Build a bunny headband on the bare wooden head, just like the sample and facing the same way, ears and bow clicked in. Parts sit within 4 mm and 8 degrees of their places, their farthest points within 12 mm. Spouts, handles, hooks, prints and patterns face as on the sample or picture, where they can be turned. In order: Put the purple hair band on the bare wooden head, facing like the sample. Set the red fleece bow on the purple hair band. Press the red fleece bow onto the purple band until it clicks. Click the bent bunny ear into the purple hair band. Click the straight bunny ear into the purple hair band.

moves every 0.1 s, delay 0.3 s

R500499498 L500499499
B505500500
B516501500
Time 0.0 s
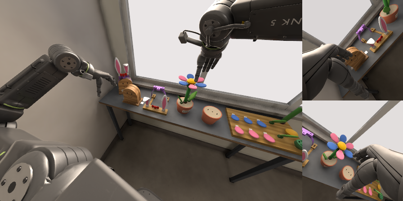C542 R548543345500600500551500586081t513490603i518589604m503590605r489590602l476588586e573495257 L447569355500600500449500414081t513510603i518411604m503410605r489410602l476412586e387558288

B530502500
B537502500
B535502500
L502500500 B523501500
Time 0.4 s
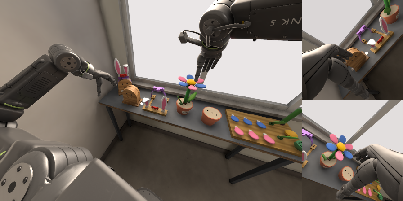C542 R549542345500600500551500586081t513490603i518589604m503590605r489590602l476588586e573495257 L448569356500600500449500414081t513510603i518411604m503410605r489410602l476412586e387558289

R499497494
hold
hold
hold
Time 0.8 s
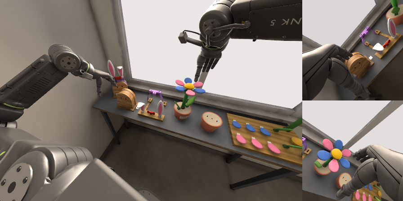C542 R548544344500600499551501586081t513490603i518589604m503590605r489590602l476588586e571495254 L447570354500600499449499414081t513510603i518411604m503410605r489410602l476412586e385558286

hold
hold
hold
hold
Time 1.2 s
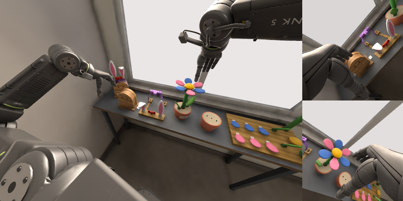C542 R549543345500600500551500586081t513490603i518589604m503590605r489590602l476588586e573495257 L448569355500600500449500414081t513510603i518411604m503410605r489410602l476412586e387558289

hold
hold
hold
hold
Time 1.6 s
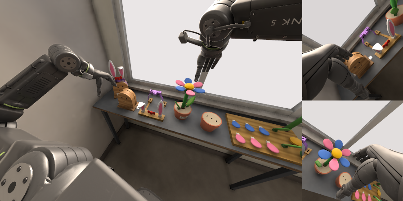C542 R548543345500600500551500586081t513490603i518589604m503590605r489590602l476588586e573495257 L447569355500600500449500414081t513510603i518411604m503410605r489410602l476412586e387558289

hold
L507502504t500498501i500502501m500502500r500502500l500501501
L516506511500499500500t500493501i500507501m500508500r500508500l500506503e506497516
L530511523500498500500t500489501i500512501m500512500r500512500l500509504e512494530
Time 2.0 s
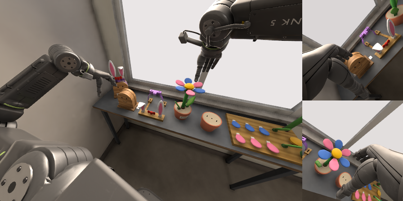C542 R548543345500600500551500586081t513490603i518589604m503590605r489590602l476588586e573495257 L447569355500600500449500414081t513510603i518411604m503410605r489410602l476412586e387558288

L541516532500496500500t500493500i500505500m500510500r500510500e518489540
L549519539500495500500t500495500i500504500m500505500r500505500l500504502e524479547
L554521543501494500500t500495500i500502500r500502500
L556521544501494500500t500485501i500509501m500504500e535463549
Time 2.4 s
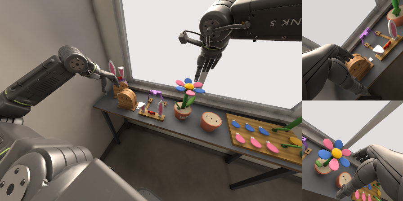C542 R549543345500600500551500586081t513490603i518589604m503590605r489590602l476588586e573495257 L453572360500600499450499414069t513502605i518421606m503420605r490419602l476419589e388558293

L557522544501494500500t500498500i500501500m500501500e541454548
L556522545501493500500t500503500e548449546
L555522546502493500500i500497499e557448544
L554522546502493500500e565452541
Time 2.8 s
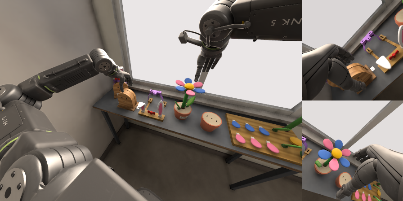C542 R548543345500600500551500586081t513490603i518589604m503590605r489590602l476588586e573495257 L469579373500600499455499411055t513492605i518426606m503424605r490423602l476421590e396550308

L555523546502493500500t500501500e573459538
L555525545502493500500e580468535
L555528544502493499500e581484532
L551533540502494499500
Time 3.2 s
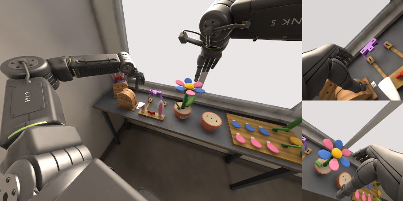C542 R548543344500600500551500586081t513490603i518589604m503590605r489590602l476588586e573495256 L486586387500600499461498408062t513498605i518423605m503424605r490423602l476421590e412534322

L546537534501495499500
L534537524501496499500
L522532515e542513511
L511522506
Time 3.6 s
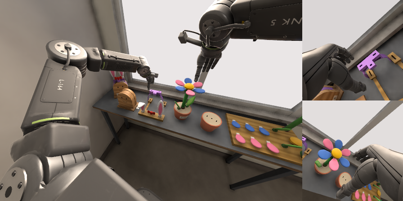C542 R548543344500600500551500586081t513490603i518589604m503590605r489590602l476588586e572495256 L502595401499600499468499405062t513498605i518423605m503424605r490423602l476421590e436526332

hold
hold
hold
hold
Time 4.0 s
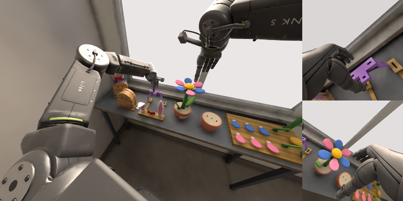C542 R548543344500600500551500586081t513490603i518589604m503590605r489590602l476588586e572495256 L509605407500600499471499404062t513498605i518423605m503424605r490423602l476421590e450530336

hold
hold
hold
L500498497
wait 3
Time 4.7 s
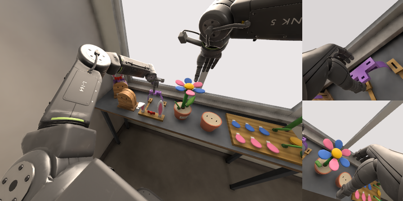C542 R548543344500600500551500586081t513490603i518589604m503590605r489590602l476588586e572495256 L509605407500600500471500404062t513498605i518423605m503424605r490423602l476421590e451530337

hold
L500507499t500496500i500506500m500505500r500505500l500503501e507502501
L500515500e514501501
L500521500i500506500m500505500r500505500l500505501e519501501
L500521498501500500500t500497500i500506500m500505500r500505500l500507501e518500501
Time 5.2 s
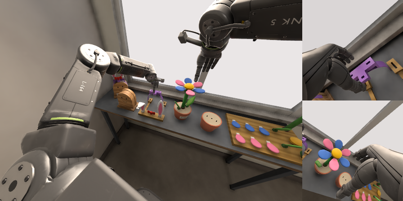C542 R548543344500600500551500586081t513490603i518589604m503590605r489590602l476588586e572495256 L509605407500600500471500404062t513498605i518423605m503424605r490423602l476421590e451530337

L499514497t500497500i500506500m500505500r500505500
L499507497t500497500i500505500m500505500r500505500l500505500
Lt500496500i500505500m500505500r500505500l500504500
Li500505500m500505500r500505500l500504500
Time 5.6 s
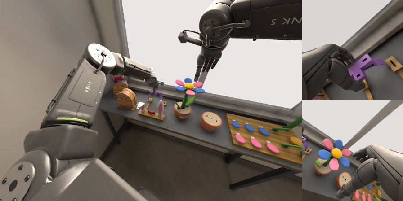C542 R548543344500600500551500586081t513490603i518589604m503590605r489590602l476588586e572495256 L509611407500600500471500404050t513494605i518432605m504430605r490430602l477429592e455530337

Lt500496500m500505500r500505500l500504500
Lt500496500i500504500m500505500r500505500l500504500
Lt500500499i500499500m500505500r500505500l500504500
Lt500493499i500503499m500502499r500505500l500506500
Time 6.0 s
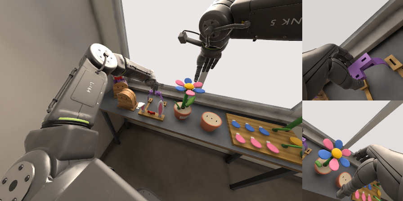C542 R548543344500600500551500586081t513490603i518589604m503590605r489590602l476588586e572495256 L509613407500600500471501404040t513490605i518438605m504436605r490436602l476434592e457530337

Lt501475495i500511498m500505498
Lt503460488i499519495m500508497r500505499
Lt504458484i499521493m500511496r500506498
Lt503458483i499524492m500514496r501507498l500501500
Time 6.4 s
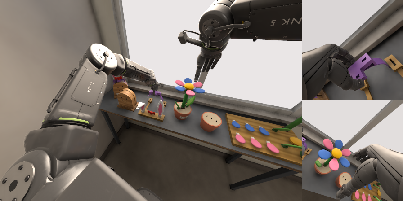C542 R548543344500600500551500586081t513490603i518589604m503590605r489590602l476588586e572495256 L509613407500600500471501404038t513490604i518439605m503439605r490440602l476440592e457530337

Li500525492r501507498l500503500
hold
L501496499t501459483
L501489499e495502500
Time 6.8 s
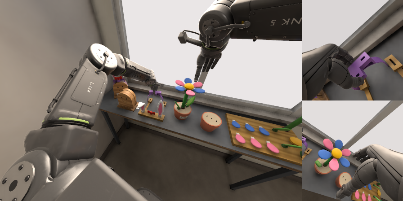C542 R548543344500600500551500586081t513490603i518589604m503590605r489590602l476588586e572495256 L509613407500600500471501404034t515486604i516439605m503439605r489441602l476442592e457530337

L501481499e491499499
L500475498e491496499
L499467498e489490496
L496458497
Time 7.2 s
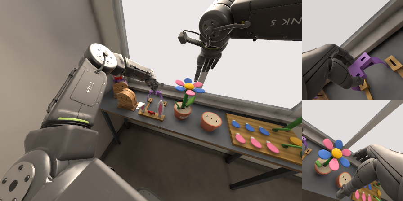C542 R548543344500600500551500586081t513490603i518589604m503590605r489590602l476588586e572495256 L509611407500600500471501404034t515486605i517439605m502440606r489441602l476445592e456530337

L489449497t500459483
L480442495500501500500
L468440494
L457444492500502500500
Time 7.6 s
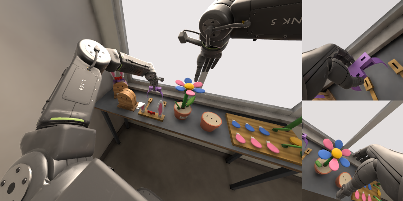C542 R548543344500600500551500586081t513490603i518589604m503590605r489590602l476588586e572495256 L508601407500600501471501404034t515486605i517439605m502440606r489441602l476445592e452527336

L447450491
L441457490
L436465490500502500500t499459483m502514495
L433473489
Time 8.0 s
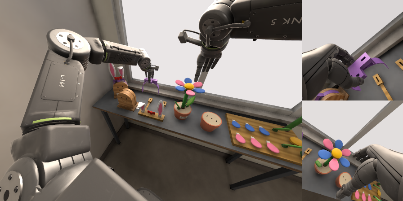C542 R548543344500600500551500586081t513490603i518589604m503590605r489590602l476588586e572495256 L498583405501600501470501405034t514486605i517439605m502440606r489440602l476445592e441520331

L430482489
L428492489499501501500
L433506489499502501500
L443522491
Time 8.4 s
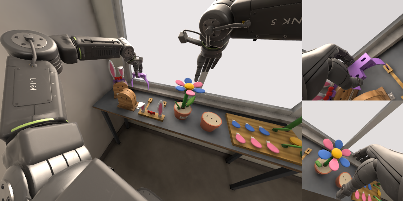C542 R548543344500600500551500586081t513490603i518589604m503590605r489590602l476588586e572495256 L479573403501600501468502405035t511487604i517440605m504439606r490440602l476445592e424519324

L459532493t504458483i500523492r500507498
L476534495
L489527497
hold
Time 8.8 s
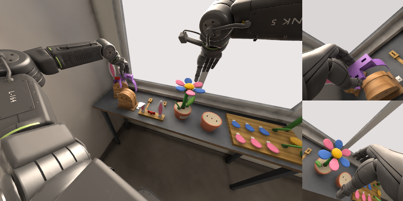C542 R548543344500600500551500586081t513490603i518589604m503590605r489590602l476588586e573495256 L459575400501600501466501406035t510487604i517440605m504439606r490439602l476445592e409528316

hold
Lt506458483
hold
L500499498
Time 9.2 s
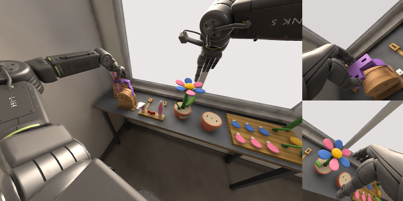C542 R548543344500600500551500586081t513490603i518589604m503590605r489590602l476588586e573495256 L454583399500600500466500406035t510487604i519440605m504439606r489439602l476445592e405534315

hold
L500499497500500499500
L499500495500499498500
L498501495500499497500
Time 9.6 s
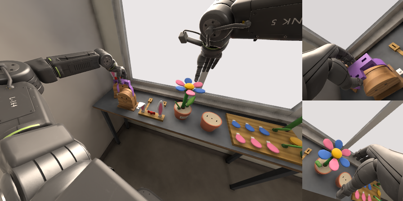C542 R548543344500600500551500586081t513490603i518589604m503590605r489590602l476588586e573495256 L454583399500600500466500406035t512487604i519440605m504439606r489439602l476445592e404534315

L498502496
L499508497
L500518498
L501522498
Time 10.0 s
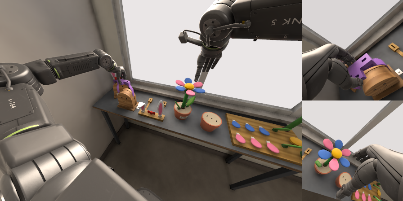C542 R548543344500600500551500586081t513490603i518589604m503590605r489590602l476588586e573495256 L454584399502600500467501406035t512487604i519440605m504439606r489439602l476445592e403536314

Lt506458483m499514495
L500509499
L500504499
hold
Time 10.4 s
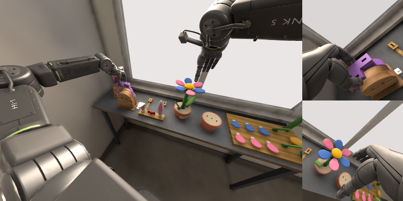C542 R548543344500600500551500586081t513490603i518589604m503590605r489590602l476588586e573495257 L454589399503600500467501406035t512487604i519440605m504440605r489439602l476445592e403537314

hold
hold
L501508500498500501500
L502517502497501501500
L501526502497501501500
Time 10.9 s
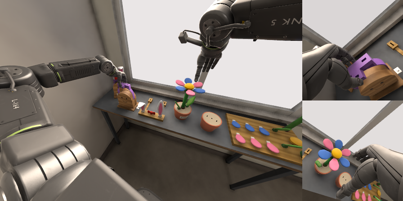C542 R548543344500600500551500586081t513490603i518589604m503590605r489590602l476588586e573495257 L454590399503600500467501406035t512487605i519440605m503440605r489439602l476445592e403538314

L501530501
L500527500
L500522499
hold
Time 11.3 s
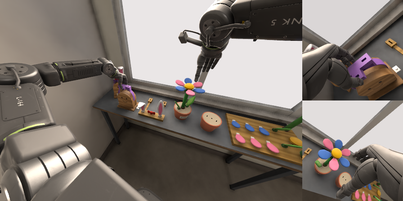C542 R548543345500600500551500586081t513490603i518589604m503590605r489590602l476588586e573495257 L454595400502600498466498406035t513487605i519440605m503440605r489440602l476445592e405536316

L500507499
hold
hold
hold
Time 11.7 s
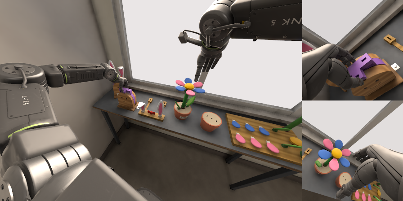C542 R548543345500600500551500586081t513490603i518589604m503590605r489590602l476588586e573495257 L454602400502600497466498406035t513487605i519440605m503440605r489440602l476445592e407537318

L500501498t504466490i498518494m501510497r501504499
L500499498t501488498i499506498m500503499r500501500
Lt500501500i500499500m500499500r500499500l500499500
L500497498t500501500i501499500r500499500l500498500
L500491498t500501500i501498500m500498500r500498500l500497500
L500484498t500501500i501498500m500498500r500497500l500497500
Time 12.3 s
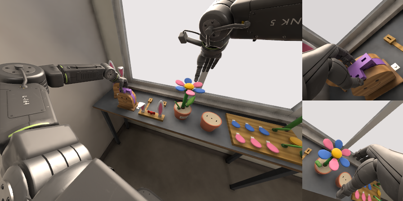C542 R548543345500600500551500586081t513490603i518589604m503590605r489590602l476588586e573495257 L454602400502600497466498406035t513488605i518440605m503440605r490440602l476445592e407537318

L500477499t500505499i500495500m500494500r500494500l500493500
L502472498t500507499i499490500m500490500r500490500l500485500
L510472494501500501500t500506500i499489500m500490500r500489500l500486500
L521473487502500503500t500503500i499493500r500493500l501491499
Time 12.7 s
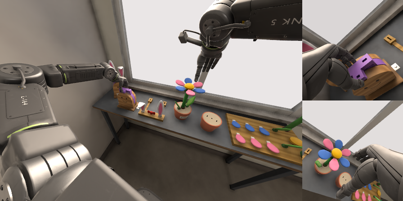C542 R548543344500600500551500586081t513490603i518589604m503590605r489590602l476588586e573495256 L454600399502600497466498406041t512490605i519437605m503437605r489437602l476442592e406537317

L538482478503500505500t500500501
L551492470503500507500l501498500e517477508
L561501464503500508500t500499500l500499500e527473514
L565506462504500509500t500499500e536471518
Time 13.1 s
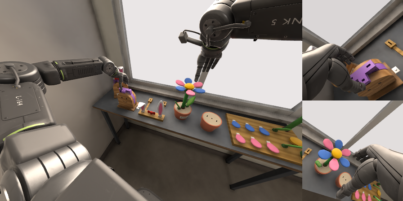C542 R548543344500600500551500586081t513490603i518589604m503590605r489590602l476588586e573495256 L456592399501600498466499406058t512497604i518426605m503427605r489426602l476427592e406535316

L567508461504500509500l500499500
L566510461504500508500
L565510462504500508500
L561510464503501507500
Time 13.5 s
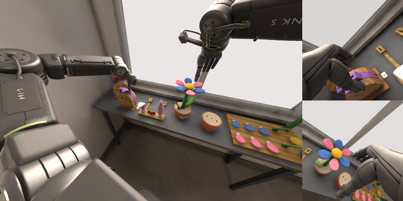C542 R548543344500600500551500586081t513490603i518589604m503590605r489590602l476588586e573495257 L473591389493600501466499406057t512496604i518426605m503426605r489426602l477426592e412527319

L551508470502501505500
L538506477
L523503485501500501500
hold
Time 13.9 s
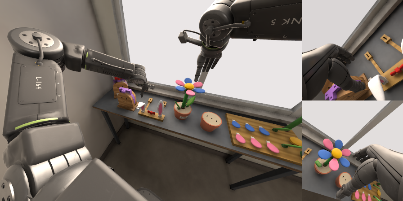C542 R548543344500600500551500586081t513490603i518589604m503590605r489590602l476588586e572495256 L493594378483598506467500406057t512495605i518426605m503426605r489426602l477424591e429518326

hold
hold
hold
hold
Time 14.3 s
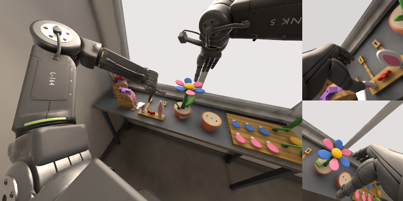C542 R548543344500600500551500586081t513490603i518589604m503590605r489590602l476588586e572495257 L502595373480598507466500406057t512495605i518426605m503426605r489426602l477424591e439515328

L500501499
Re499505501 L500504499e500507501
Re499509501 L500508499e500511501
R500498499e498513500 L500512499e500515501
Re497516500 L500516499e501518500
Re496519499 L500519499e501521500
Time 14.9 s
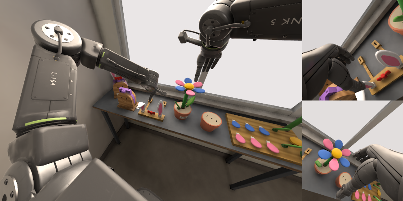C542 R548543344500600500551500586081t513490603i518589604m503590605r489590602l476588586e572495257 L502596373481598507466500406057t512495605i518426605m503426605r489426602l477424591e439515328

Re495522499 L500522499e501524500
Re494524499 L500525499e501527500
Re494526500 L500527498e501528501
R501499498e493526501 L500528498e501529501
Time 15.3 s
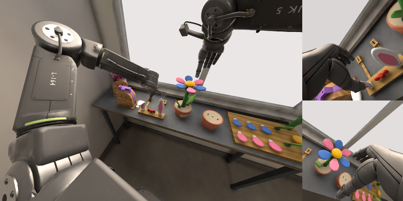C542 R548538345500600500551500586081t513490603i518589604m503590605r489590602l476588586e571494256 L502596373481598507466500406057t512495605i518426605m503426605r489426602l477424591e439516328

Re493526501 L500528498e501529501
Re492526502 L501527499e501529501
Re491527502 L501526499e501528501
R500500498e490526503 L500524499e501527500
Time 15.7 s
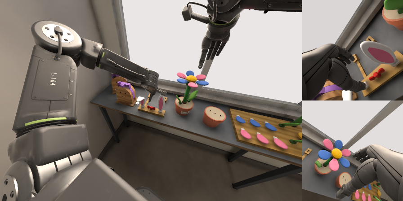C542 R548529345500600500551500586081t513490603i518589604m503590605r489590602l476588586e570493256 L502596373481598507466500406057t512495605i518426605m503426605r489426602l477424591e439516328

Re490524503 L500522499e501524500
Re491521503 L500519499e501520500
Re492516503 L500515499e501517500
L500511499e501511500
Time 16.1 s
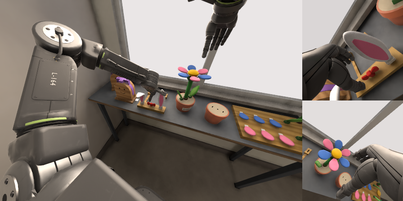C542 R548521345500600500551500586081t513490603i518589604m503590605r489590602l476588586e567492256 L502596373481598507466500406057t512495605i518426605m503426605r489426602l477424591e439516329

Le501508501
hold
hold
hold
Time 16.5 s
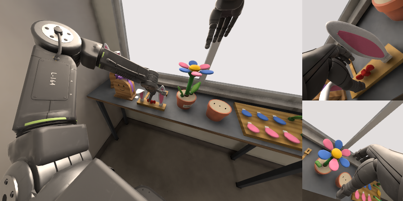C542 R548515345500600500551500586081t513490603i518589604m503590605r489590602l476588586e564492256 L502595373481598507466500406057t512495605i518426605m503426605r489426602l477424591e439515328

L499509499t500497500i500504500m501503500r500503500l500503500
L497517499501501499500t500491500i500509500m501509500r500509500l500509500
L495524500t500488500i500512500m500512500r500512500l500512500
L495524501t500489500i500511500m500511500r500511500l500510500
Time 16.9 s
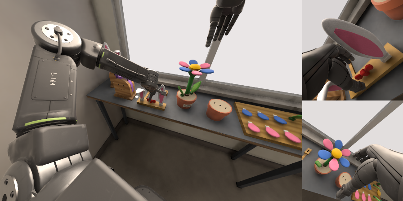C542 R548514345500600500551500586081t513490603i518589604m503590605r489590602l476588586e564492256 L502596373481598507466500406057t512495605i518426605m503426605r489426602l477424591e439516329

L496518500t500497500i500505500m500505500r500505500l500505500
Lt500497500i500503500m500503500r500503500
hold
Lt501492498i500505499m500503499
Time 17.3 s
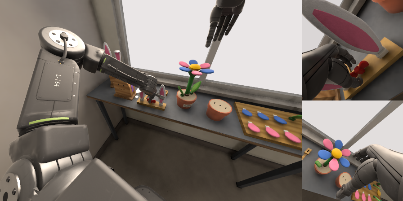C542 R548514345500600500551500586081t513490603i518589604m503590605r489590602l476588586e564492256 L501603373481598508465501406033t512484605i518439605m503438605r489438602l477437592e439519330

Lt500499500i500501500m500501500
Lt500499500i500499500
Lt504496501i500503500
Lt504491500i501508498
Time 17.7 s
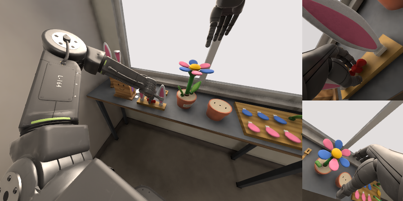C542 R548514345500600500551500586081t513490603i518589604m503590605r489590602l476588586e564492256 L501604373481598508465501406025t513480604i518442605m503441605r489440602l477438592e439520331

Lt504487498
Lt502486497i501507498
Lt502486497i500507498
Lt502485495
Lt501485495
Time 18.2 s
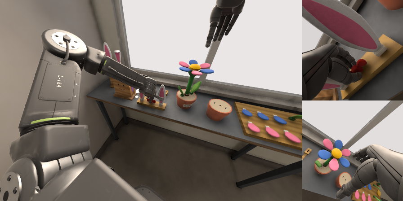C542 R548514345500600500551500586081t513490603i518589604m503590605r489590602l476588586e564492256 L501604373481598508465501406016t516473604i519447604m503441605r489440602l477438592e439520331

Lt501485494
Lt502486495
Li499509497
hold
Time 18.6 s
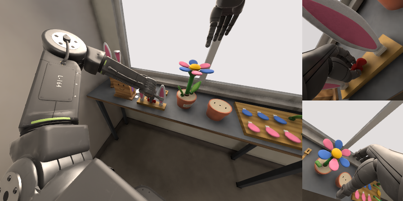C542 R548514345500600500551500586081t513490603i518589604m503590605r489590602l476588586e564492257 L501604373481598508465501406012t517468604i520446604m503441605r489440602l477438592e439520331

L501500500
hold
hold
L501492499
L500485499
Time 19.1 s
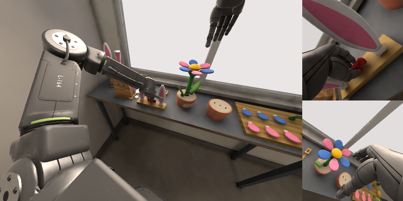C542 R548514345500600500551500586081t513490603i518589604m503590605r489590602l476588586e564492257 L501604373481598508465501406012t517468604i520446604m503441605r489440602l477438592e439520331

L500475499
L500468499
L500456500
L499445502
L498435507
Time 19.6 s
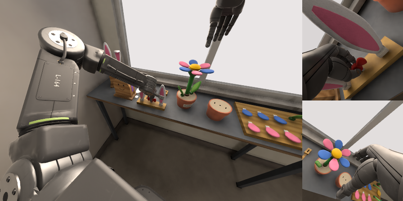C542 R548514345500600500551500586081t513490603i518589604m503590605r489590602l476588586e564492256 L501601373481598508465501406011t517467604i520445605m503441605r489440602l477438592e438518330

L495432513
L488441526
L478453537
L463466541500499501500
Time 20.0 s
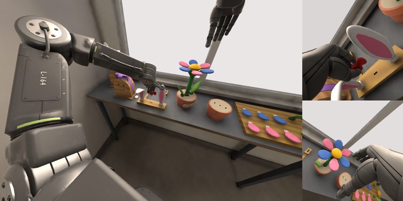C542 R548514345500600500551500586081t513490603i518589604m503590605r489590602l476588586e564492256 L500586374482598508465501406011t517466604i520445605m503441605r489440602l477438592e434512325

R500500499 L449475537
L438480528
L432483520500500500500e456524487
L430483515e455528485
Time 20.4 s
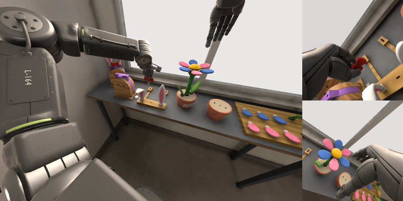C542 R548514345500600500551500586081t513490603i518589604m503590605r489590602l476588586e564492257 L495570384481598508465501406011t517466604i520445605m503441605r489440602l477438592e430510322

L429485511
L432487510500500501500
L438492507
L454501505
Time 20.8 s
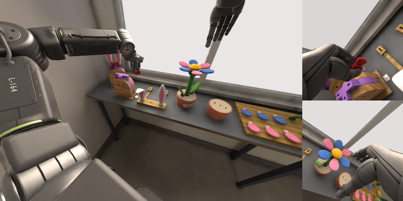C542 R548514345500600500551500586081t513490603i518589604m503590605r489590602l476588586e564492256 L475564392482598507466501406011t517466604i520445605m503441605r489440602l477438592e417516318

L472510502
L487511501
hold
L499502499
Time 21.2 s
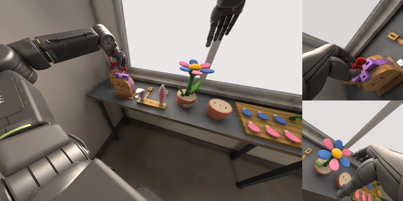C542 R548514345500600500551500586081t513490603i518589604m503590605r489590602l476588586e565492256 L455561395482598507466501406011t517466604i520445605m503441605r489440602l477438592e406525313

L500500498
hold
hold
L500499498500499500500
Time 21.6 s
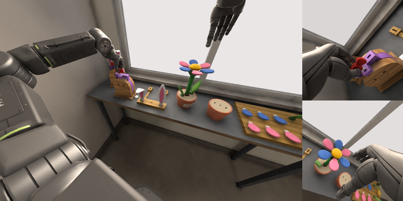C542 R548514345500600500551500586081t513490603i518589604m503590605r489590602l476588586e564492256 L452564396481598507466500406011t517466604i520445605m503441605r489440602l477438592e405528312

L500500497503498500500
L500500496506496499500
L499501495509494499500
L499501494510494498500
L500501495
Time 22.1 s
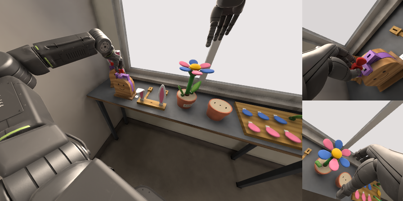C542 R548514345500600500551500586081t513490603i518589604m503590605r489590602l476588586e564492256 L451564395481598508467501406011t517466604i520445605m503441605r489440602l477438592e404528312

L501502497
L501504498502499500500
L500506499
L500507498
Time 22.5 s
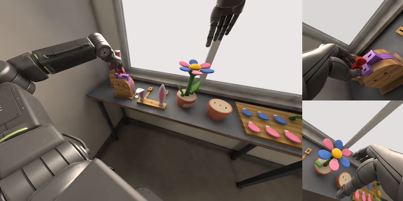C542 R548514345500600500551500586081t513490603i518589604m503590605r489590602l476588586e564492256 L451564395482597516472511405011t517466604i520445605m503441605r489440602l477438592e401533311

L500506498
L500504498
hold
hold
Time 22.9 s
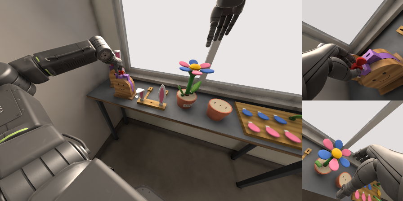C542 R548514345500600500551500586081t513490603i518589604m503590605r489590602l476588586e564492256 L451567395482597517473512404011t517466604i520445605m503441605r489440602l477438592e401534311

hold
Lt502491497i499508498
Lt501497499i500503499
L500495499498500500500t500501500i500499500m500499500r500499500
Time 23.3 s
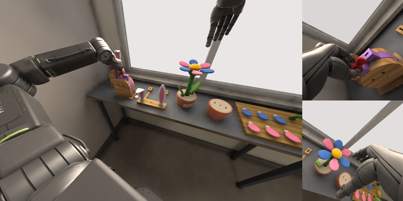C542 R548514345500600500551500586081t513490603i518589604m503590605r489590602l476588586e564492256 L451568395482597517473512404011t517466604i520445605m503441605r489440602l477438592e400535310

L501491499497501501500t500501500i500499500m500498500r500498500l500498500
L502486502496502501500t500502500i500498500m500497500r500497500l500497500
L503483505495503501500t500502500i500498500m500497500r500497500l500496500
L506484511495503501500t499508500i500495500m500495500r500494500l500494500
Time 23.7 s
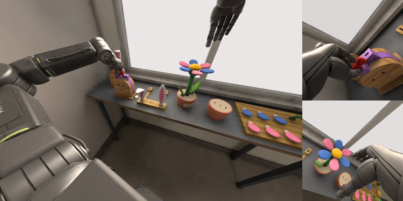C542 R548514345500600500551500586081t513490603i518589604m503590605r489590602l476588586e564492256 L451567395482597516473511404013t517468604i520443605m503440605r489439602l477438592e401535311

L508488515495503501500t497512500i499495500r500496500l500496500
L509494516495503501500t497512500i498497500m500499500r500499500l500499500
L508499513496502501500t497508500i498500500m500502499r500502500l500502500
L506503508497502500500t498504500i498501500m500504499r500504500l500503500
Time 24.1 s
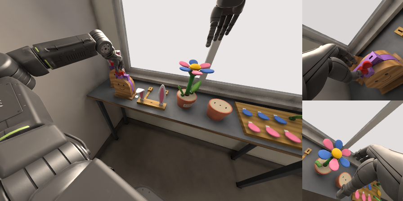C542 R548514345500600500551500586081t513490603i518589604m503590605r489590602l476588586e564492257 L452563397481598511470505405022t517472604i520440605m503436605r489434602l477432592e404529312

L503506504m500503500r500504500l500504500
L501509501t499501500
L500510499
L500513499
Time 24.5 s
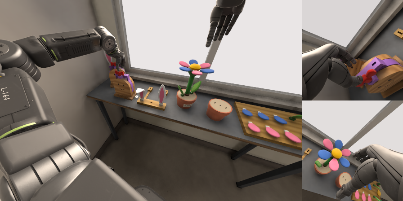C542 R548514345500600500551500586081t513490603i518589604m503590605r489590602l476588586e564492256 L454563401480598507468500405032t514482604i518438605m503437605r489436602l477434592e410523315

L500514500
L499513500t502497501
Lt503496501
Lt505495501
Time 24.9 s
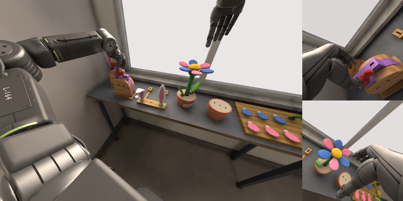C542 R548514345500600500551500586081t513490603i518589604m503590605r489590602l476588586e564492257 L455564401481598507467500406035t510486604i518439605m503438605r489438602l477436592e410523316

Lt506494501
Lt507494501
Lt508494501
L498508501t506498501i500499501r500501500l500502500
L499497500t505494500i500502500m500502500r500505500l500506500
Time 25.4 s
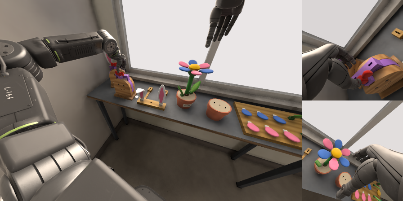C542 R548514345500600500551500586081t513490603i518589604m503590605r489590602l476588586e564492258 L455565402480598507467500406034t509485604i518439605m503438605r489438602l477436592e410523317

L502484498500500499500t504488498i500505499m500503499r500505500
L508476493499500496500t504482496i500509498m500505499r500504500
L516474485498500492500t503486497i500505499m500503499
L526489476496500487500t500506501i500496501m500498501r500496500l500496500
L533508469494500482500l500495500
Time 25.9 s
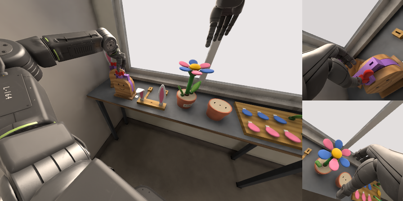C542 R548514345500600500551500586081t513490603i518589604m503590605r489590602l476588586e564492257 L455563401481598506467499405027t511481604i518442605m503441605r489442602l477441592e411522316

L536526467493500479500i500495501
L537535468492501478500t500504501m500499500
L534542470492501477500
L530548473492501477500
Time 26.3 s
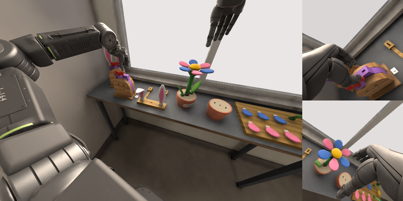C542 R548514345500600500551500586081t513490603i518589604m503590605r489590602l476588586e564492257 L463561394494600502467500406027t512480604i518440605m503440605r489440602l477438592e409522315

L524552477492500477500
L519552482492500479500
L515544487494500484500
L513534491496500490500
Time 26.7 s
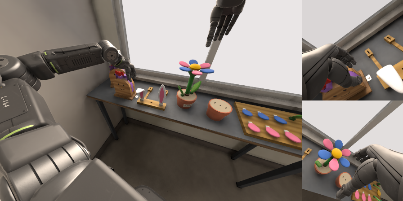C542 R548514345500600500551500586081t513490603i518589604m503590605r489590602l476588586e564492257 L475574385518598493466500406030t512482604i518440605m503439605r489439602l477437592e405531314

L509520494
hold
L502503498500500499500
hold
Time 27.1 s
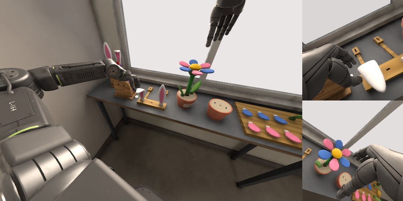C542 R548514345500600500551500586081t513490603i518589604m503590605r489590602l476588586e564492256 L480587381534593487466499406030t512482604i518440605m503439605r489439602l477437592e402539313

hold
hold
L503505497499500497500t500498500i500502500m500502500r500502500l500502500
L506511496498500495500t501494499i500503500
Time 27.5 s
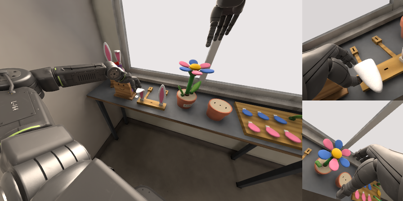C542 R548514345500600500551500586081t513490603i518589604m503590605r489590602l476588586e564492256 L481589381535593487466500406030t512482604i518440605m503439605r489439602l477437592e402539314

L509519495497500491500t500498500i500502500
L511523495496501489500
L511523495497501488500
L509520495497500490500
L506513496
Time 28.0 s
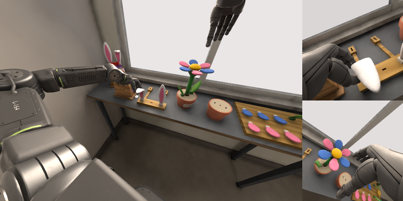C542 R548514345500600500551500586081t513490603i518589604m503590605r489590602l476588586e564492257 L482592380539591485466499406024t513478604i518442605m503441605r489441602l477439592e403540314

hold
hold
L501499499500500499500
hold
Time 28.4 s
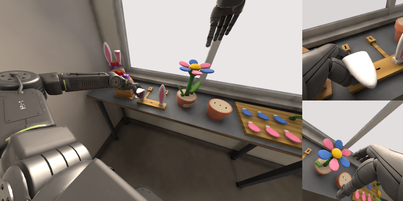C542 R548514345500600500551500586081t513490603i518589604m503590605r489590602l476588586e564492256 L486598379549585482466500406025t513480604i518442605m503441605r489441602l477439592e403541315

L500499499
hold
L500499498t500494500i500506500m500506500
Lt501484498i500511497m500510496
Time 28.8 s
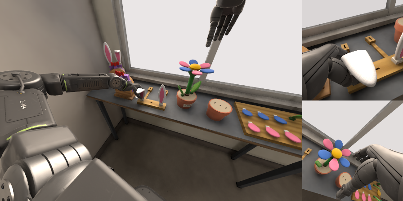C542 R548514345500600500551500586081t513490603i518589604m503590605r489590602l476588586e564492256 L486599379550585482466500406025t513480604i518442605m503441605r489441602l477439592e403542316

Lt502480495i501511497m500510496
Lt503480494i500511496m500510495
Lt503478491i500510496m501509495
Lt503477489m501509495
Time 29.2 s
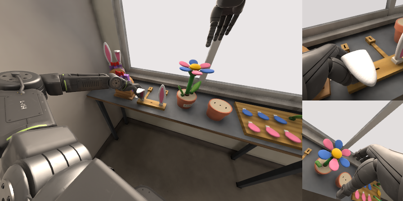C542 R548514345500600500551500586081t513490603i518589604m503590605r489590602l476588586e564492256 L486599379550585482466500406015t513474604i518447605m503446605r489441602l477439592e403542315

Lt502477489
Li499511496
Lt501478489m500509495
hold
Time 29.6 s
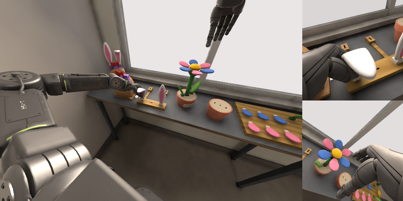C542 R548514345500600500551500586081t513490603i518589604m503590605r489590602l476588586e564492256 L486599379550585482466500406005t514467603i519450604m504451602r489441602l477439592e403542315

hold
L500492499
L500485499
L500477498
L500471498
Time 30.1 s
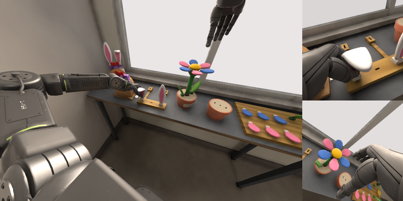C542 R548514345500600500551500586081t513490603i518589604m503590605r489590602l476588586e564492256 L486599379550585482466500406003t514466603i520450604m504451602r489441602l477439592e403542315

L499461499
L498451501501501499500
L494441504
L488435507502501498500
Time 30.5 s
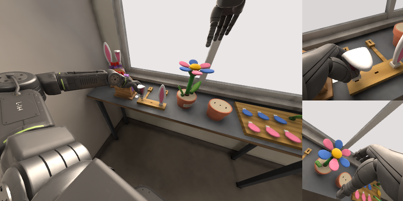C542 R548514345500600500551500586081t513490603i518589604m503590605r489590602l476588586e564492256 L486592379550585482466500406003t514466603i520450604m504451602r489441602l477439592e402542314

L480434513502501498500
L472439519503501498500
L463448527503501498500
L457458533
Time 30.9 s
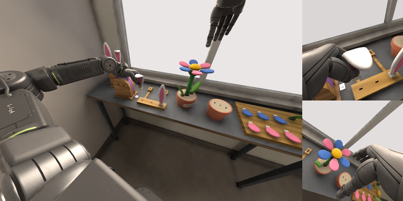C542 R548514345500600500551500586081t513490603i518589604m503590605r489590602l476588586e564492256 L484575381551584483465502406003t514466603i520450604m504451602r489441602l477439592e401541313

L454469535502501498500
L456478534502501498500
L466493525
L479505515
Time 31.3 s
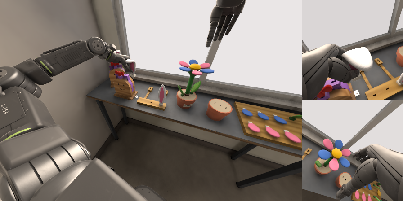C542 R548514345500600500551500586081t513490603i518589604m503590605r489590602l476588586e564492257 L472559390553584484464505407003t514466603i520450604m504451602r489441602l477439592e401538312

L490510506
hold
hold
hold
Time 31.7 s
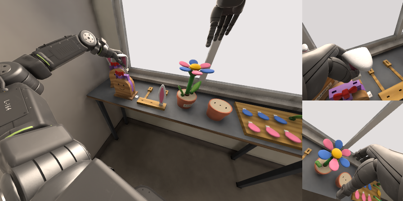C542 R548514345500600500551500586081t513490603i518589604m503590605r489590602l476588586e565492256 L462557398554583485463506407003t514466603i520450604m504451602r489441602l477439592e403535314

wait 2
L500499498500502500500
L500499498499505500500
L500499498497510501500
L501499498496514501500
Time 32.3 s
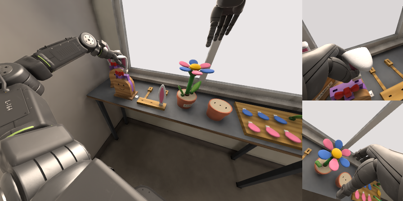C542 R548514345500600500551500586081t513490603i518589604m503590605r489590602l476588586e564492256 L461558398554583485464507407003t514466603i520450604m504451602r489441602l477439592e403536314

L501499498496517501500
L501499497496517500500
L501499497497515500500
L501498497497511500500
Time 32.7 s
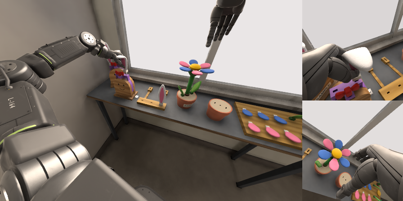C542 R548514345500600500551500586081t513490603i518589604m503590605r489590602l476588586e565492256 L461558398552583479456504410003t514466603i520450604m504451602r489441602l477439592e406534316

hold
L501498498499503500500
hold
L500499498
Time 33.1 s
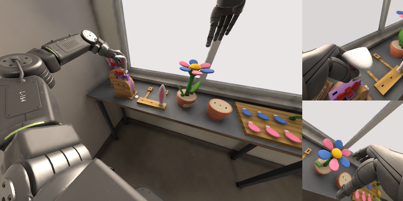C542 R548514345500600500551500586081t513490603i518589604m503590605r489590602l476588586e564492256 L461558397547582467442501419003t514466603i520450604m504451602r489441602l477439592e412531321

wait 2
L500500498500498499500
L500500499500493499500
L499500500500488498500
L498500501500485497500
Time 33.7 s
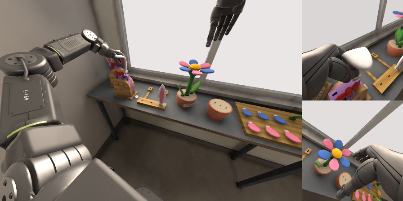C542 R548514345500600500551500586081t513490603i518589604m503590605r489590602l476588586e564492256 L461558397546582465440500420003t514466603i520450604m504451602r489441602l477439592e413531322

L498501501500484497500
L498501500500484496500
L499502500500486497500
L499502499
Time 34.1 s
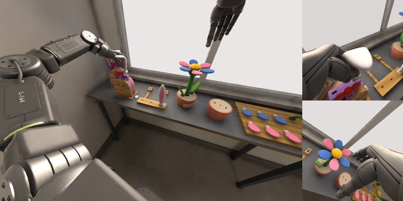C542 R548514345500600500551500586081t513490603i518589604m503590605r489590602l476588586e564492256 L461559397551581469448501415003t514466603i520450604m504451602r489441602l477439592e410532319

L500503499
L500505499
hold
L500503498
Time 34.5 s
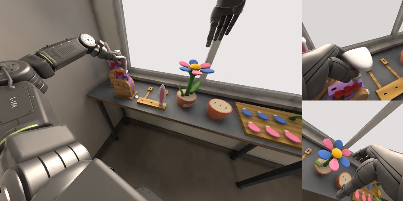C542 R548514345500600500551500586081t513490603i518589604m503590605r489590602l476588586e565492256 L461559398557579478461502408003t514466603i520450604m504451602r489441602l477439592e405535316

hold
hold
hold
L501503498
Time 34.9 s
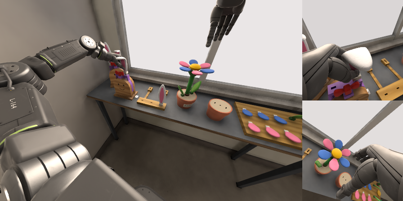C542 R548514345500600500551500586081t513490603i518589604m503590605r489590602l476588586e564492256 L461561398558579478463502407003t514466603i520450604m504451602r489441602l477439592e405536315

L500508498
L500514498
L500517499
L500518499
L499521499500499501500
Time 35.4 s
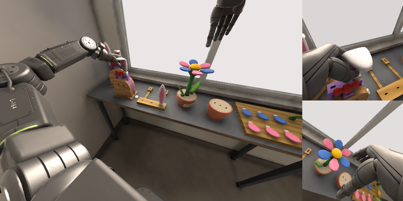C542 R548514345500600500551500586081t513490603i518589604m503590605r489590602l476588586e564492256 L461562398558579478462502407003t514466603i520450604m504451602r489441602l477439592e404536315

L499520500
L498517500
L498510501
L499503501
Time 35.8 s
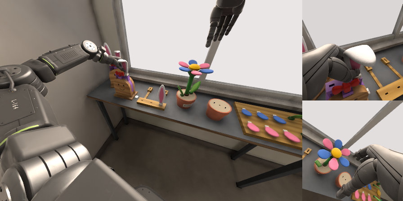C542 R548514345500600500551500586081t513490603i518589604m503590605r489590602l476588586e564492258 L461565399559578479463503407002t517465603i520450604m504451601r489441602l477439592e404538317

L499502501
hold
hold
hold
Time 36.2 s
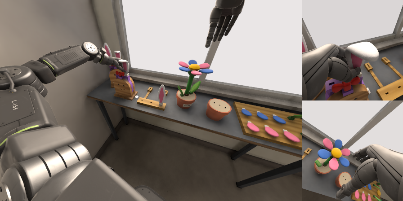C542 R548514345500600500551500586081t513490603i518589604m503590605r489590602l476588586e564492258 L461566399559579480463504407002t520464602i521449604m504450601r489441602l477439592e404538316

L499501499t497485493i498509497m500507497
L500499499500500500500t499495498i499503499m500503499
Lt500501500i500499500m500499500r500499500l500499500
L500497499t500501500i500499500r500498500l500498500
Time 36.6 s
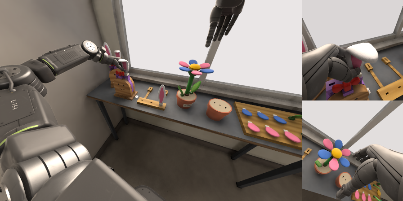C542 R548514345500600500551500586081t513490603i518589604m503590605r489590602l476588586e564492257 L461565399558579479463503407002t519464602i521449604m504450601r489441602l477439592e404538316

L495491500t500501500i500498500m500498500r500497500l500497500
L490483502t499502500i500498500m500498500r500497500l500497500
L483474504t498508501i500494500m500493501r500495500l500494500
L478466506t496513502i499494501m500491502r500497500l500497500
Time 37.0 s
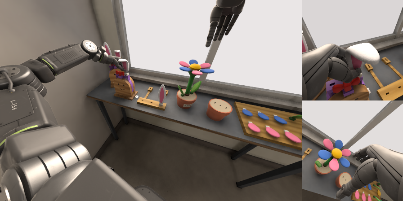C542 R548514345500600500551500586081t513490603i518589604m503590605r489590602l476588586e564492257 L461565398558579479463503407006t520467602i521447605m504449602r489440602l477438592e404538315

L474456507t495512502i498496501r500499500l500499500
L474447505i498498500m500497502r500503500l500503500
L489442497t497504500i498499500r500504500l500504500
L508443487t498502500r500503500
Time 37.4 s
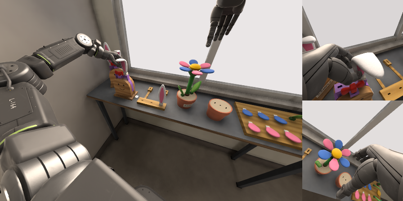C542 R548514345500600500551500586081t513490603i518589604m503590605r489590602l476588586e565492256 L455557400558579479463503407022t517476604i520441605m504441603r489435602l477433592e405536315

L532456476500499501500e498488494
L549471469
L559487465499499500500
L563497464
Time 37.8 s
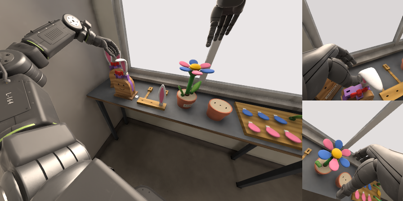C542 R548514345500600500551500586081t513490603i518589604m503590605r489590602l476588586e565492256 L452540400558579479463503407029t513481604i518439605m504440605r489439602l477437592e408529316

L564507464
L564515465
L561526467499500500500
L556536469
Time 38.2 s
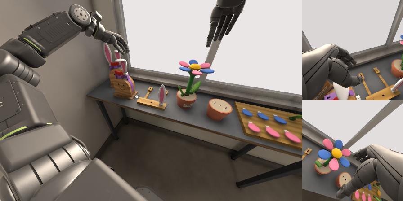C542 R548514345500600500551500586081t513490603i518589604m503590605r489590602l476588586e564492256 L470536390558579480464502407030t513482604i518439605m504440605r489439602l477437592e406527314

L548548473
L540557477
L532564481499499500500
L526568484
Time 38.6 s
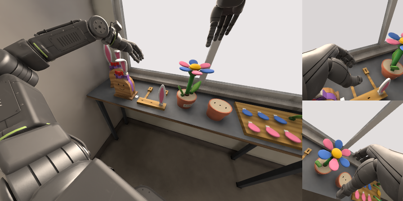C542 R548514345500600500551500586081t513490603i518589604m503590605r489590602l476588586e564492257 L489544380558579479465501406030t513482604i518439605m504440605r489439602l477437592e406527313

L523570486
L522570486
L524567486
L526561487500499500500e529489520
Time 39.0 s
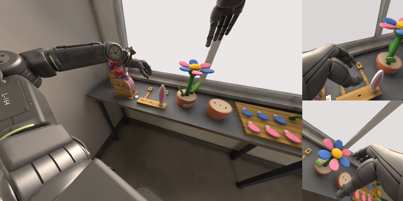C542 R548514345500600500551500586081t513490603i518589604m503590605r489590602l476588586e564492257 L499563375558579479465500406030t513482604i518439605m504440605r489439602l477437592e406528315

L525548488e530488519
L521535489499500500500e525493516
L514520491e516498511
Le508500506
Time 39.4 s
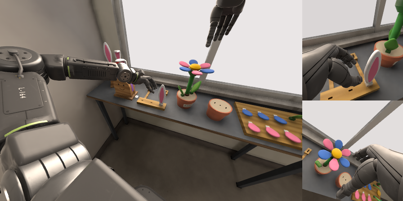C542 R548514345500600500551500586081t513490603i518589604m503590605r489590602l476588586e564492256 L506584372558579480466500406030t513482604i518439605m504440605r489439602l477437592e412527319

hold
hold
hold
hold
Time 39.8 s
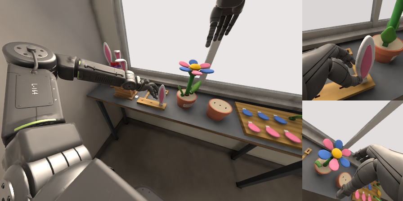C542 R548514345500600500551500586081t513490603i518589604m503590605r489590602l476588586e564492256 L511591370558579479466499406030t513482604i518439605m504440605r489439602l477437592e418526323

hold
hold
L500499500
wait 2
L500500499
hold
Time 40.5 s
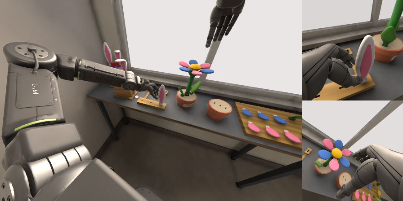C542 R548514345500600500551500586081t513490603i518589604m503590605r489590602l476588586e564492256 L511591370558579479466499406030t513482604i518439605m504440605r489439602l477437592e418526323

hold
L503504497t500497500i500502500r500502500l500502500
L507508496t500489498i500506499m500502500
L512514494t500497499i500502499m499501500
L514518494500501500500t501489497i499506498m500504499
L514518494t500505501i500498500m500501500
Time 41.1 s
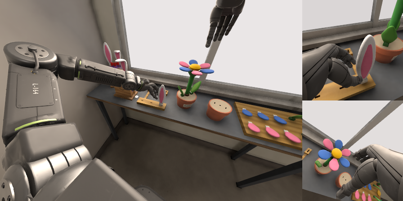C542 R548514345500600500551500586081t513490603i518589604m503590605r489590602l476588586e564492256 L511592370558579479466499406029t513481604i518439605m504440605r489439602l477437592e418526324

L512515495i500498501
L508510495500500500500m500499501
hold
hold
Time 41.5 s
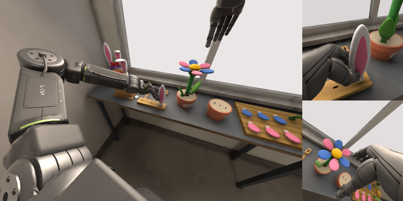C542 R548514345500600500551500586081t513490603i518589604m503590605r489590602l476588586e564492256 L514597369557579478465499406017t513473603i517445604m504443604r489441602l477439592e420531326

hold
hold
Lt500494500i500506500m500506500
Lt500485498i501510498m500510496
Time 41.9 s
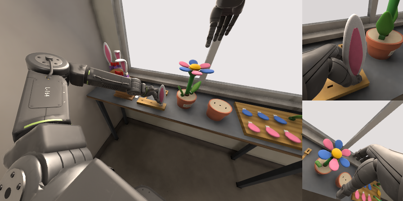C542 R548514345500600500551500586081t513490603i518589604m503590605r489590602l476588586e564492256 L516600368557579478465499406026t513480604i518441605m504442605r489441602l477439592e421534328

Lt501481496i501511497m500510496
Lt502481494i500511496m500510495
Lt503480492i499510496m500510495
Lt504478490i499510496
Lm501509495
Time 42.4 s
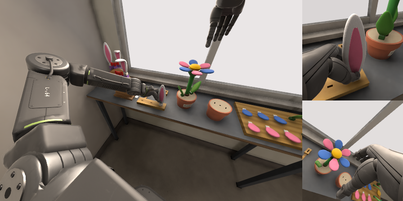C542 R548514345500600500551500586081t513490603i518589604m503590605r489590602l476588586e564492256 L516600368557579478465499406007t513469603i519449604m504450603r489441602l477439592e421534328

hold
Lt503478490
hold
hold
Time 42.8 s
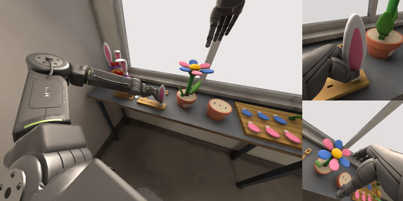C542 R548514345500600500551500586081t513490603i518589604m503590605r489590602l476588586e564492256 L516600368557579478465499406005t514468603i519450604m503451602r489441602l477439592e421534328

L500492499
L500484499
L500475499
L500467499
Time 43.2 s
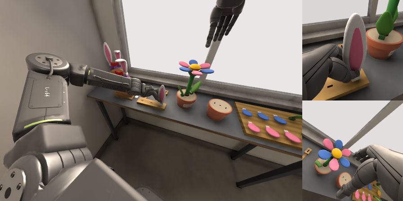C542 R548514345500600500551500586081t513490603i518589604m503590605r489590602l476588586e564492256 L516600368557579478465499406005t514467603i519450604m504451602r489441602l477439592e421534328

L497455500
L494443502501500500500
L488434505
L483430508
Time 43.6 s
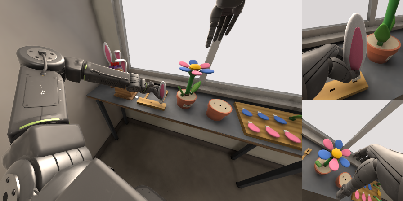C542 R548514345500600500551500586081t513490603i518589604m503590605r489590602l476588586e564492256 L516592368558579478465499406005t514467603i519449604m504451602r489441602l477439592e421529326

L475430511501501499500
L468432514
L461437517
L456442520501501500500
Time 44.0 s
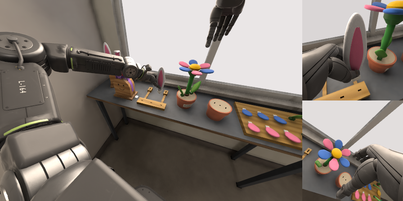C542 R548514345500600500551500586081t513490603i518589604m503590605r489590602l476588586e564492257 L512572370558579479466500406005t514467603i519449604m504451602r489441602l477439592e417520320

L451447523501501500500
L448450525
L445452527501501499500
L444454528
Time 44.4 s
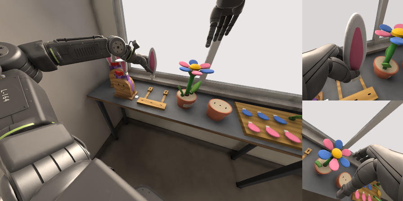C542 R548514345500600500551500586081t513490603i518589604m503590605r489590602l476588586e564492256 L500553376558579479465501406005t514467603i519449604m504451602r489441602l477439592e409524315

L443457529502500500500
L442459529
L440464530
L438473531501500500500
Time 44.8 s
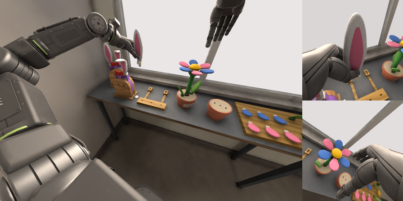C542 R548514345500600500551500586081t513490603i518589604m503590605r489590602l476588586e565492256 L483538385559578479464502407005t514467603i519449604m504451602r489441602l477439592e407526314

L439493531
L443516529502500500500
L454540524
L465557517
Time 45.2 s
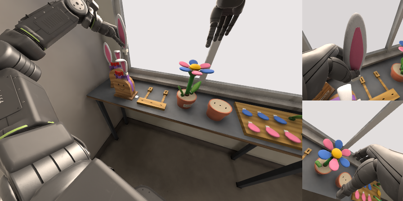C542 R548514345500600500551500586081t513490603i518589604m503590605r489590602l476588586e565492256 L465527394559579480464504407005t514467603i519449604m504451602r489441602l477439592e409523315

L478566511
L486566505501499500500
L493556502
L497543500
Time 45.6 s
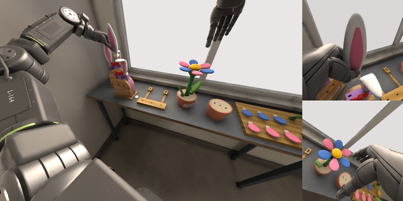C542 R548514345500600500551500586081t513490603i518589604m503590605r489590602l476588586e565492256 L450539402559579481463505407005t514467603i519449604m504451602r489441602l477439592e411527318

L499526499
hold
hold
hold
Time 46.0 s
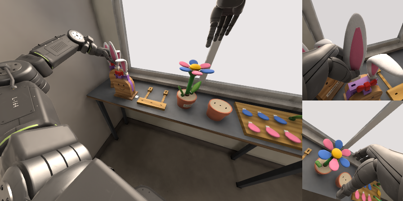C542 R548514345500600500551500586081t513490603i518589604m503590605r489590602l476588586e565492256 L448556403559579482464506407005t514467603i519449604m504451602r489441602l477439592e406535317

hold
hold
hold
L501498498
L501498497
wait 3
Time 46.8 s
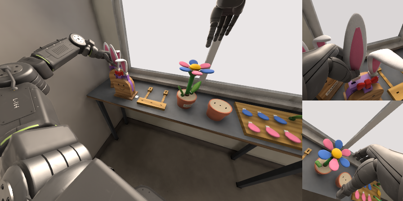C542 R548514345500600500551500586081t513490603i518589604m503590605r489590602l476588586e565492256 L448559404559579482464506407005t514467603i519449604m504451602r489441602l477439592e406537317

hold
L498500499498501500500
L496501500496502499500
L494502501495503498500
L494502502494503497500
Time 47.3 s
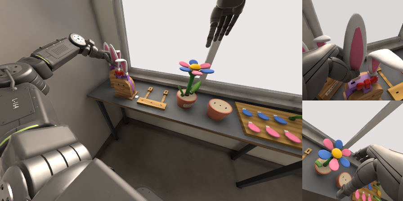C542 R548514345500600500551500586081t513490603i518589604m503590605r489590602l476588586e565492256 L448559403559579482464506407005t514467603i519449604m504451602r489441602l477439592e405537316

L496503501
L498503500
L500504498
L501504498
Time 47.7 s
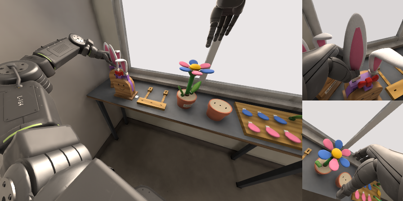C542 R548514345500600500551500586081t513490603i518589604m503590605r489590602l476588586e565492256 L446559404560577477462502408005t514467603i519449604m504451602r489441602l477439592e408536319

L501503498
hold
hold
L500499498
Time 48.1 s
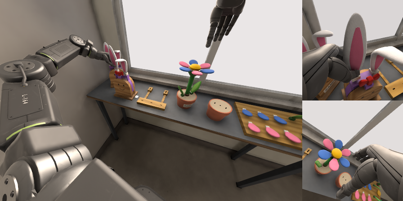C542 R548514345500600500551500586081t513490603i518589604m503590605r489590602l476588586e565492256 L446561404561575475461501408005t514467603i519449604m504451602r489441602l477439592e410536320

hold
hold
L502503497501500502500
L504508496501500503500
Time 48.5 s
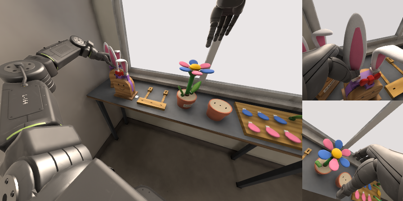C542 R548514345500600500551500586081t513490603i518589604m503590605r489590602l476588586e565492256 L446561404561575475461500408005t514467603i519449604m504451602r489441602l477439592e410536320

L504513496501500503500
L502517497
L501517498
L501520498
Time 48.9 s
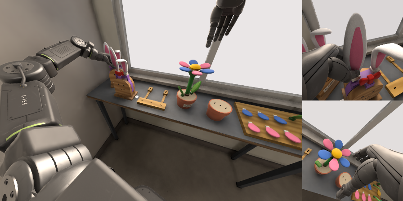C542 R548514345500600500551500586081t513490603i518589604m503590605r489590602l476588586e565492256 L446563404559577475461500408005t514467603i519449604m504451602r489441602l477439592e409536320

L501519499
L501517499
L502510499
L502504499
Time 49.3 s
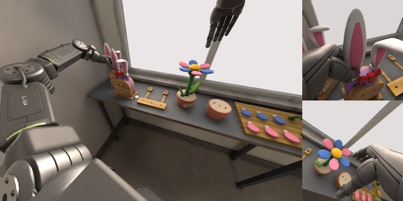C542 R548514345500600500551500586081t513490603i518589604m503590605r489590602l476588586e565492258 L446565405559577477461502408004t516466603i520449604m505450602r489441602l477439592e408537321

L502503500
hold
hold
hold
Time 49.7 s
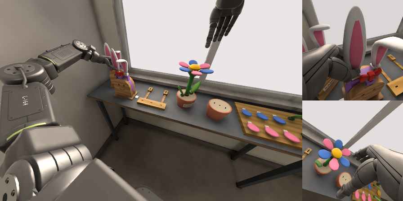C542 R548514345500600500551500586081t513490603i518589604m503590605r489590602l476588586e564492258 L446565404559577476461502408004t518465602i520448604m505449602r489441602l477439592e409538320

hold
L501502498t499485493i499509497m500508496
L501499498500500500500t500495498i500503499m500503499
L500498498t500501500i500499500m500499500r500499500l500499500
Lt500501500r500498500l500498500
L500498498t500501500i500498500m500498500r500497500l500497500
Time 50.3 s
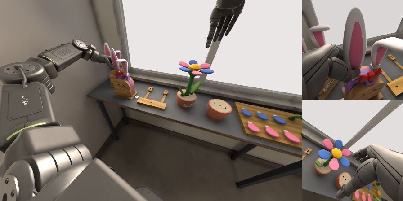C542 R549514345500600500551500586081t513490603i518589604m503590605r489590602l476588586e565492257 L446565404559577476461501408004t517466603i520448604m505450602r489441602l477439592e409537320

Lt500502500i500498500m500498500r500497500l500497500
Lt499508501i500494501m500494501r500495500l500495500
Lt497512501i499494501m499493502r500497500l500497500
Lt497511501i498495501m499495502r501500500l500499500
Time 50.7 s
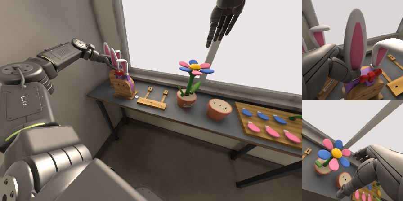C542 R548514345500600500551500586081t513490603i518589604m503590605r489590602l476588586e565492256 L446565404559577476461501408008t517468603i520447604m505448602r489439602l477437592e408537319

Lt497507501m499497502r500503500l500503500
L500498498t498505500i499498500m500497501r500502500l500502500
L495491500t498509500i499493500m500492500r500495500l500496500
L489483502t499511500i500490500m500489500r500491500l500494500
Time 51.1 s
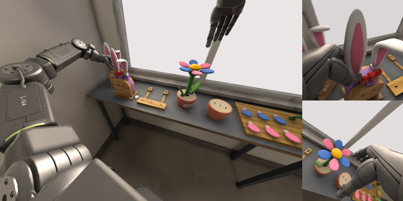C542 R548514345500600500551500586081t513490603i518589604m503590605r489590602l476588586e565492256 L446565404559577476461501408025t515478604i519440605m504441604r489435602l477433592e408537319

L480472502501500501500
L474465496501500503500l500496500
L472462477503500508500
L475465458504500512500
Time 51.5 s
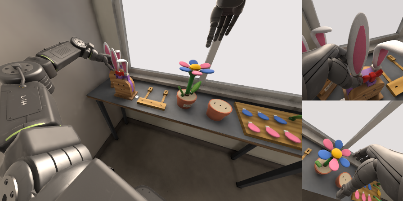C542 R548514345500600500551500586081t513490603i518589604m503590605r489590602l476588586e565492256 L445563404559577476461501408040t513487604i518434605m504434605r490433602l477431592e409536320

L481473453504501512500
L487481460504500510500
L492487469503500508500e482517483
L495490474503500507500e485507483
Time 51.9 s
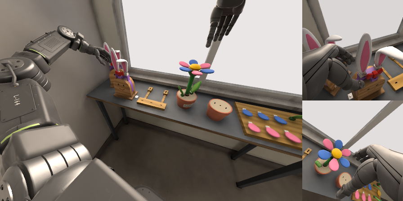C542 R548514345500600500551500586081t513490603i518589604m503590605r489590602l476588586e564492256 L436552400554581477461500408050t513492604i518430605m504429605r490429602l477427592e406534316

L496490475502501506500e487499481
L495490474502501506500e487494479
L492488468503501508500e485487473
L490486462503500509500e483476460
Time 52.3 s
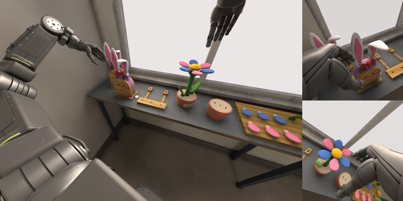C542 R549514345500600500551500586081t513490603i518589604m503590605r489590602l476588586e565492256 L433547389546587481461500408050t513492604i518430605m504429605r490429602l477427592e398540308

L487485457504500510500e484465453
L487487459503500508500e488464452
L489490465502500506500e493470460
L493494478e497480475
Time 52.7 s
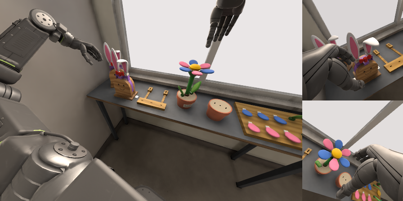C542 R549514345500600500551500586081t513490603i518589604m503590605r489590602l476588586e565492256 L431544381538591484460500408050t513492604i518430605m504429605r490429602l477427592e394536300

L497496488e499490488
L499498495499500501500
hold
hold
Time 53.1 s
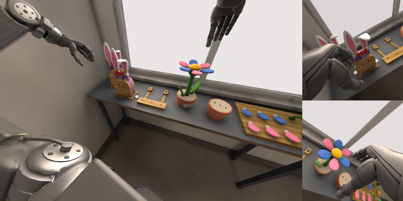C542 R549514345500600500551500586081t513490603i518589604m503590605r489590602l476588586e564492257 L427540370531594487461500408050t513492604i518430605m504429605r490429602l477427592e390526287

hold
hold
hold
hold
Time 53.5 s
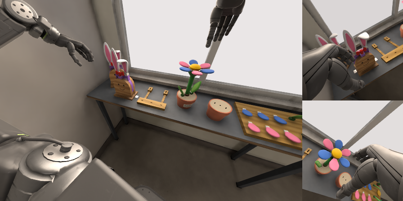C542 R549514345500600500551500586081t513490603i518589604m503590605r489590602l476588586e565492257 L426540369531594486461499408050t513492604i518430605m504429605r490429602l477427592e390525286

hold
hold
hold
hold
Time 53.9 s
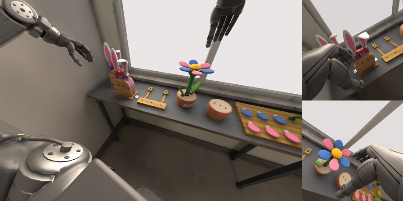C542 R549514345500600500551500586081t513490603i518589604m503590605r489590602l476588586e565492257 L426540369531594486461499408050t513492604i518430605m504429605r490429602l477427592e390525286

hold
hold
hold
hold
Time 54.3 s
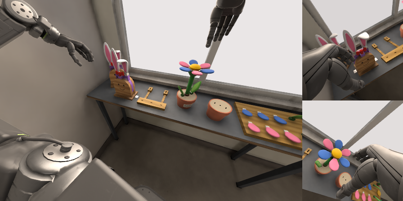C542 R549514345500600500551500586081t513490603i518589604m503590605r489590602l476588586e565492257 L426540369531594486461499408050t513492604i518430605m504429605r490429602l477427592e390525286

done
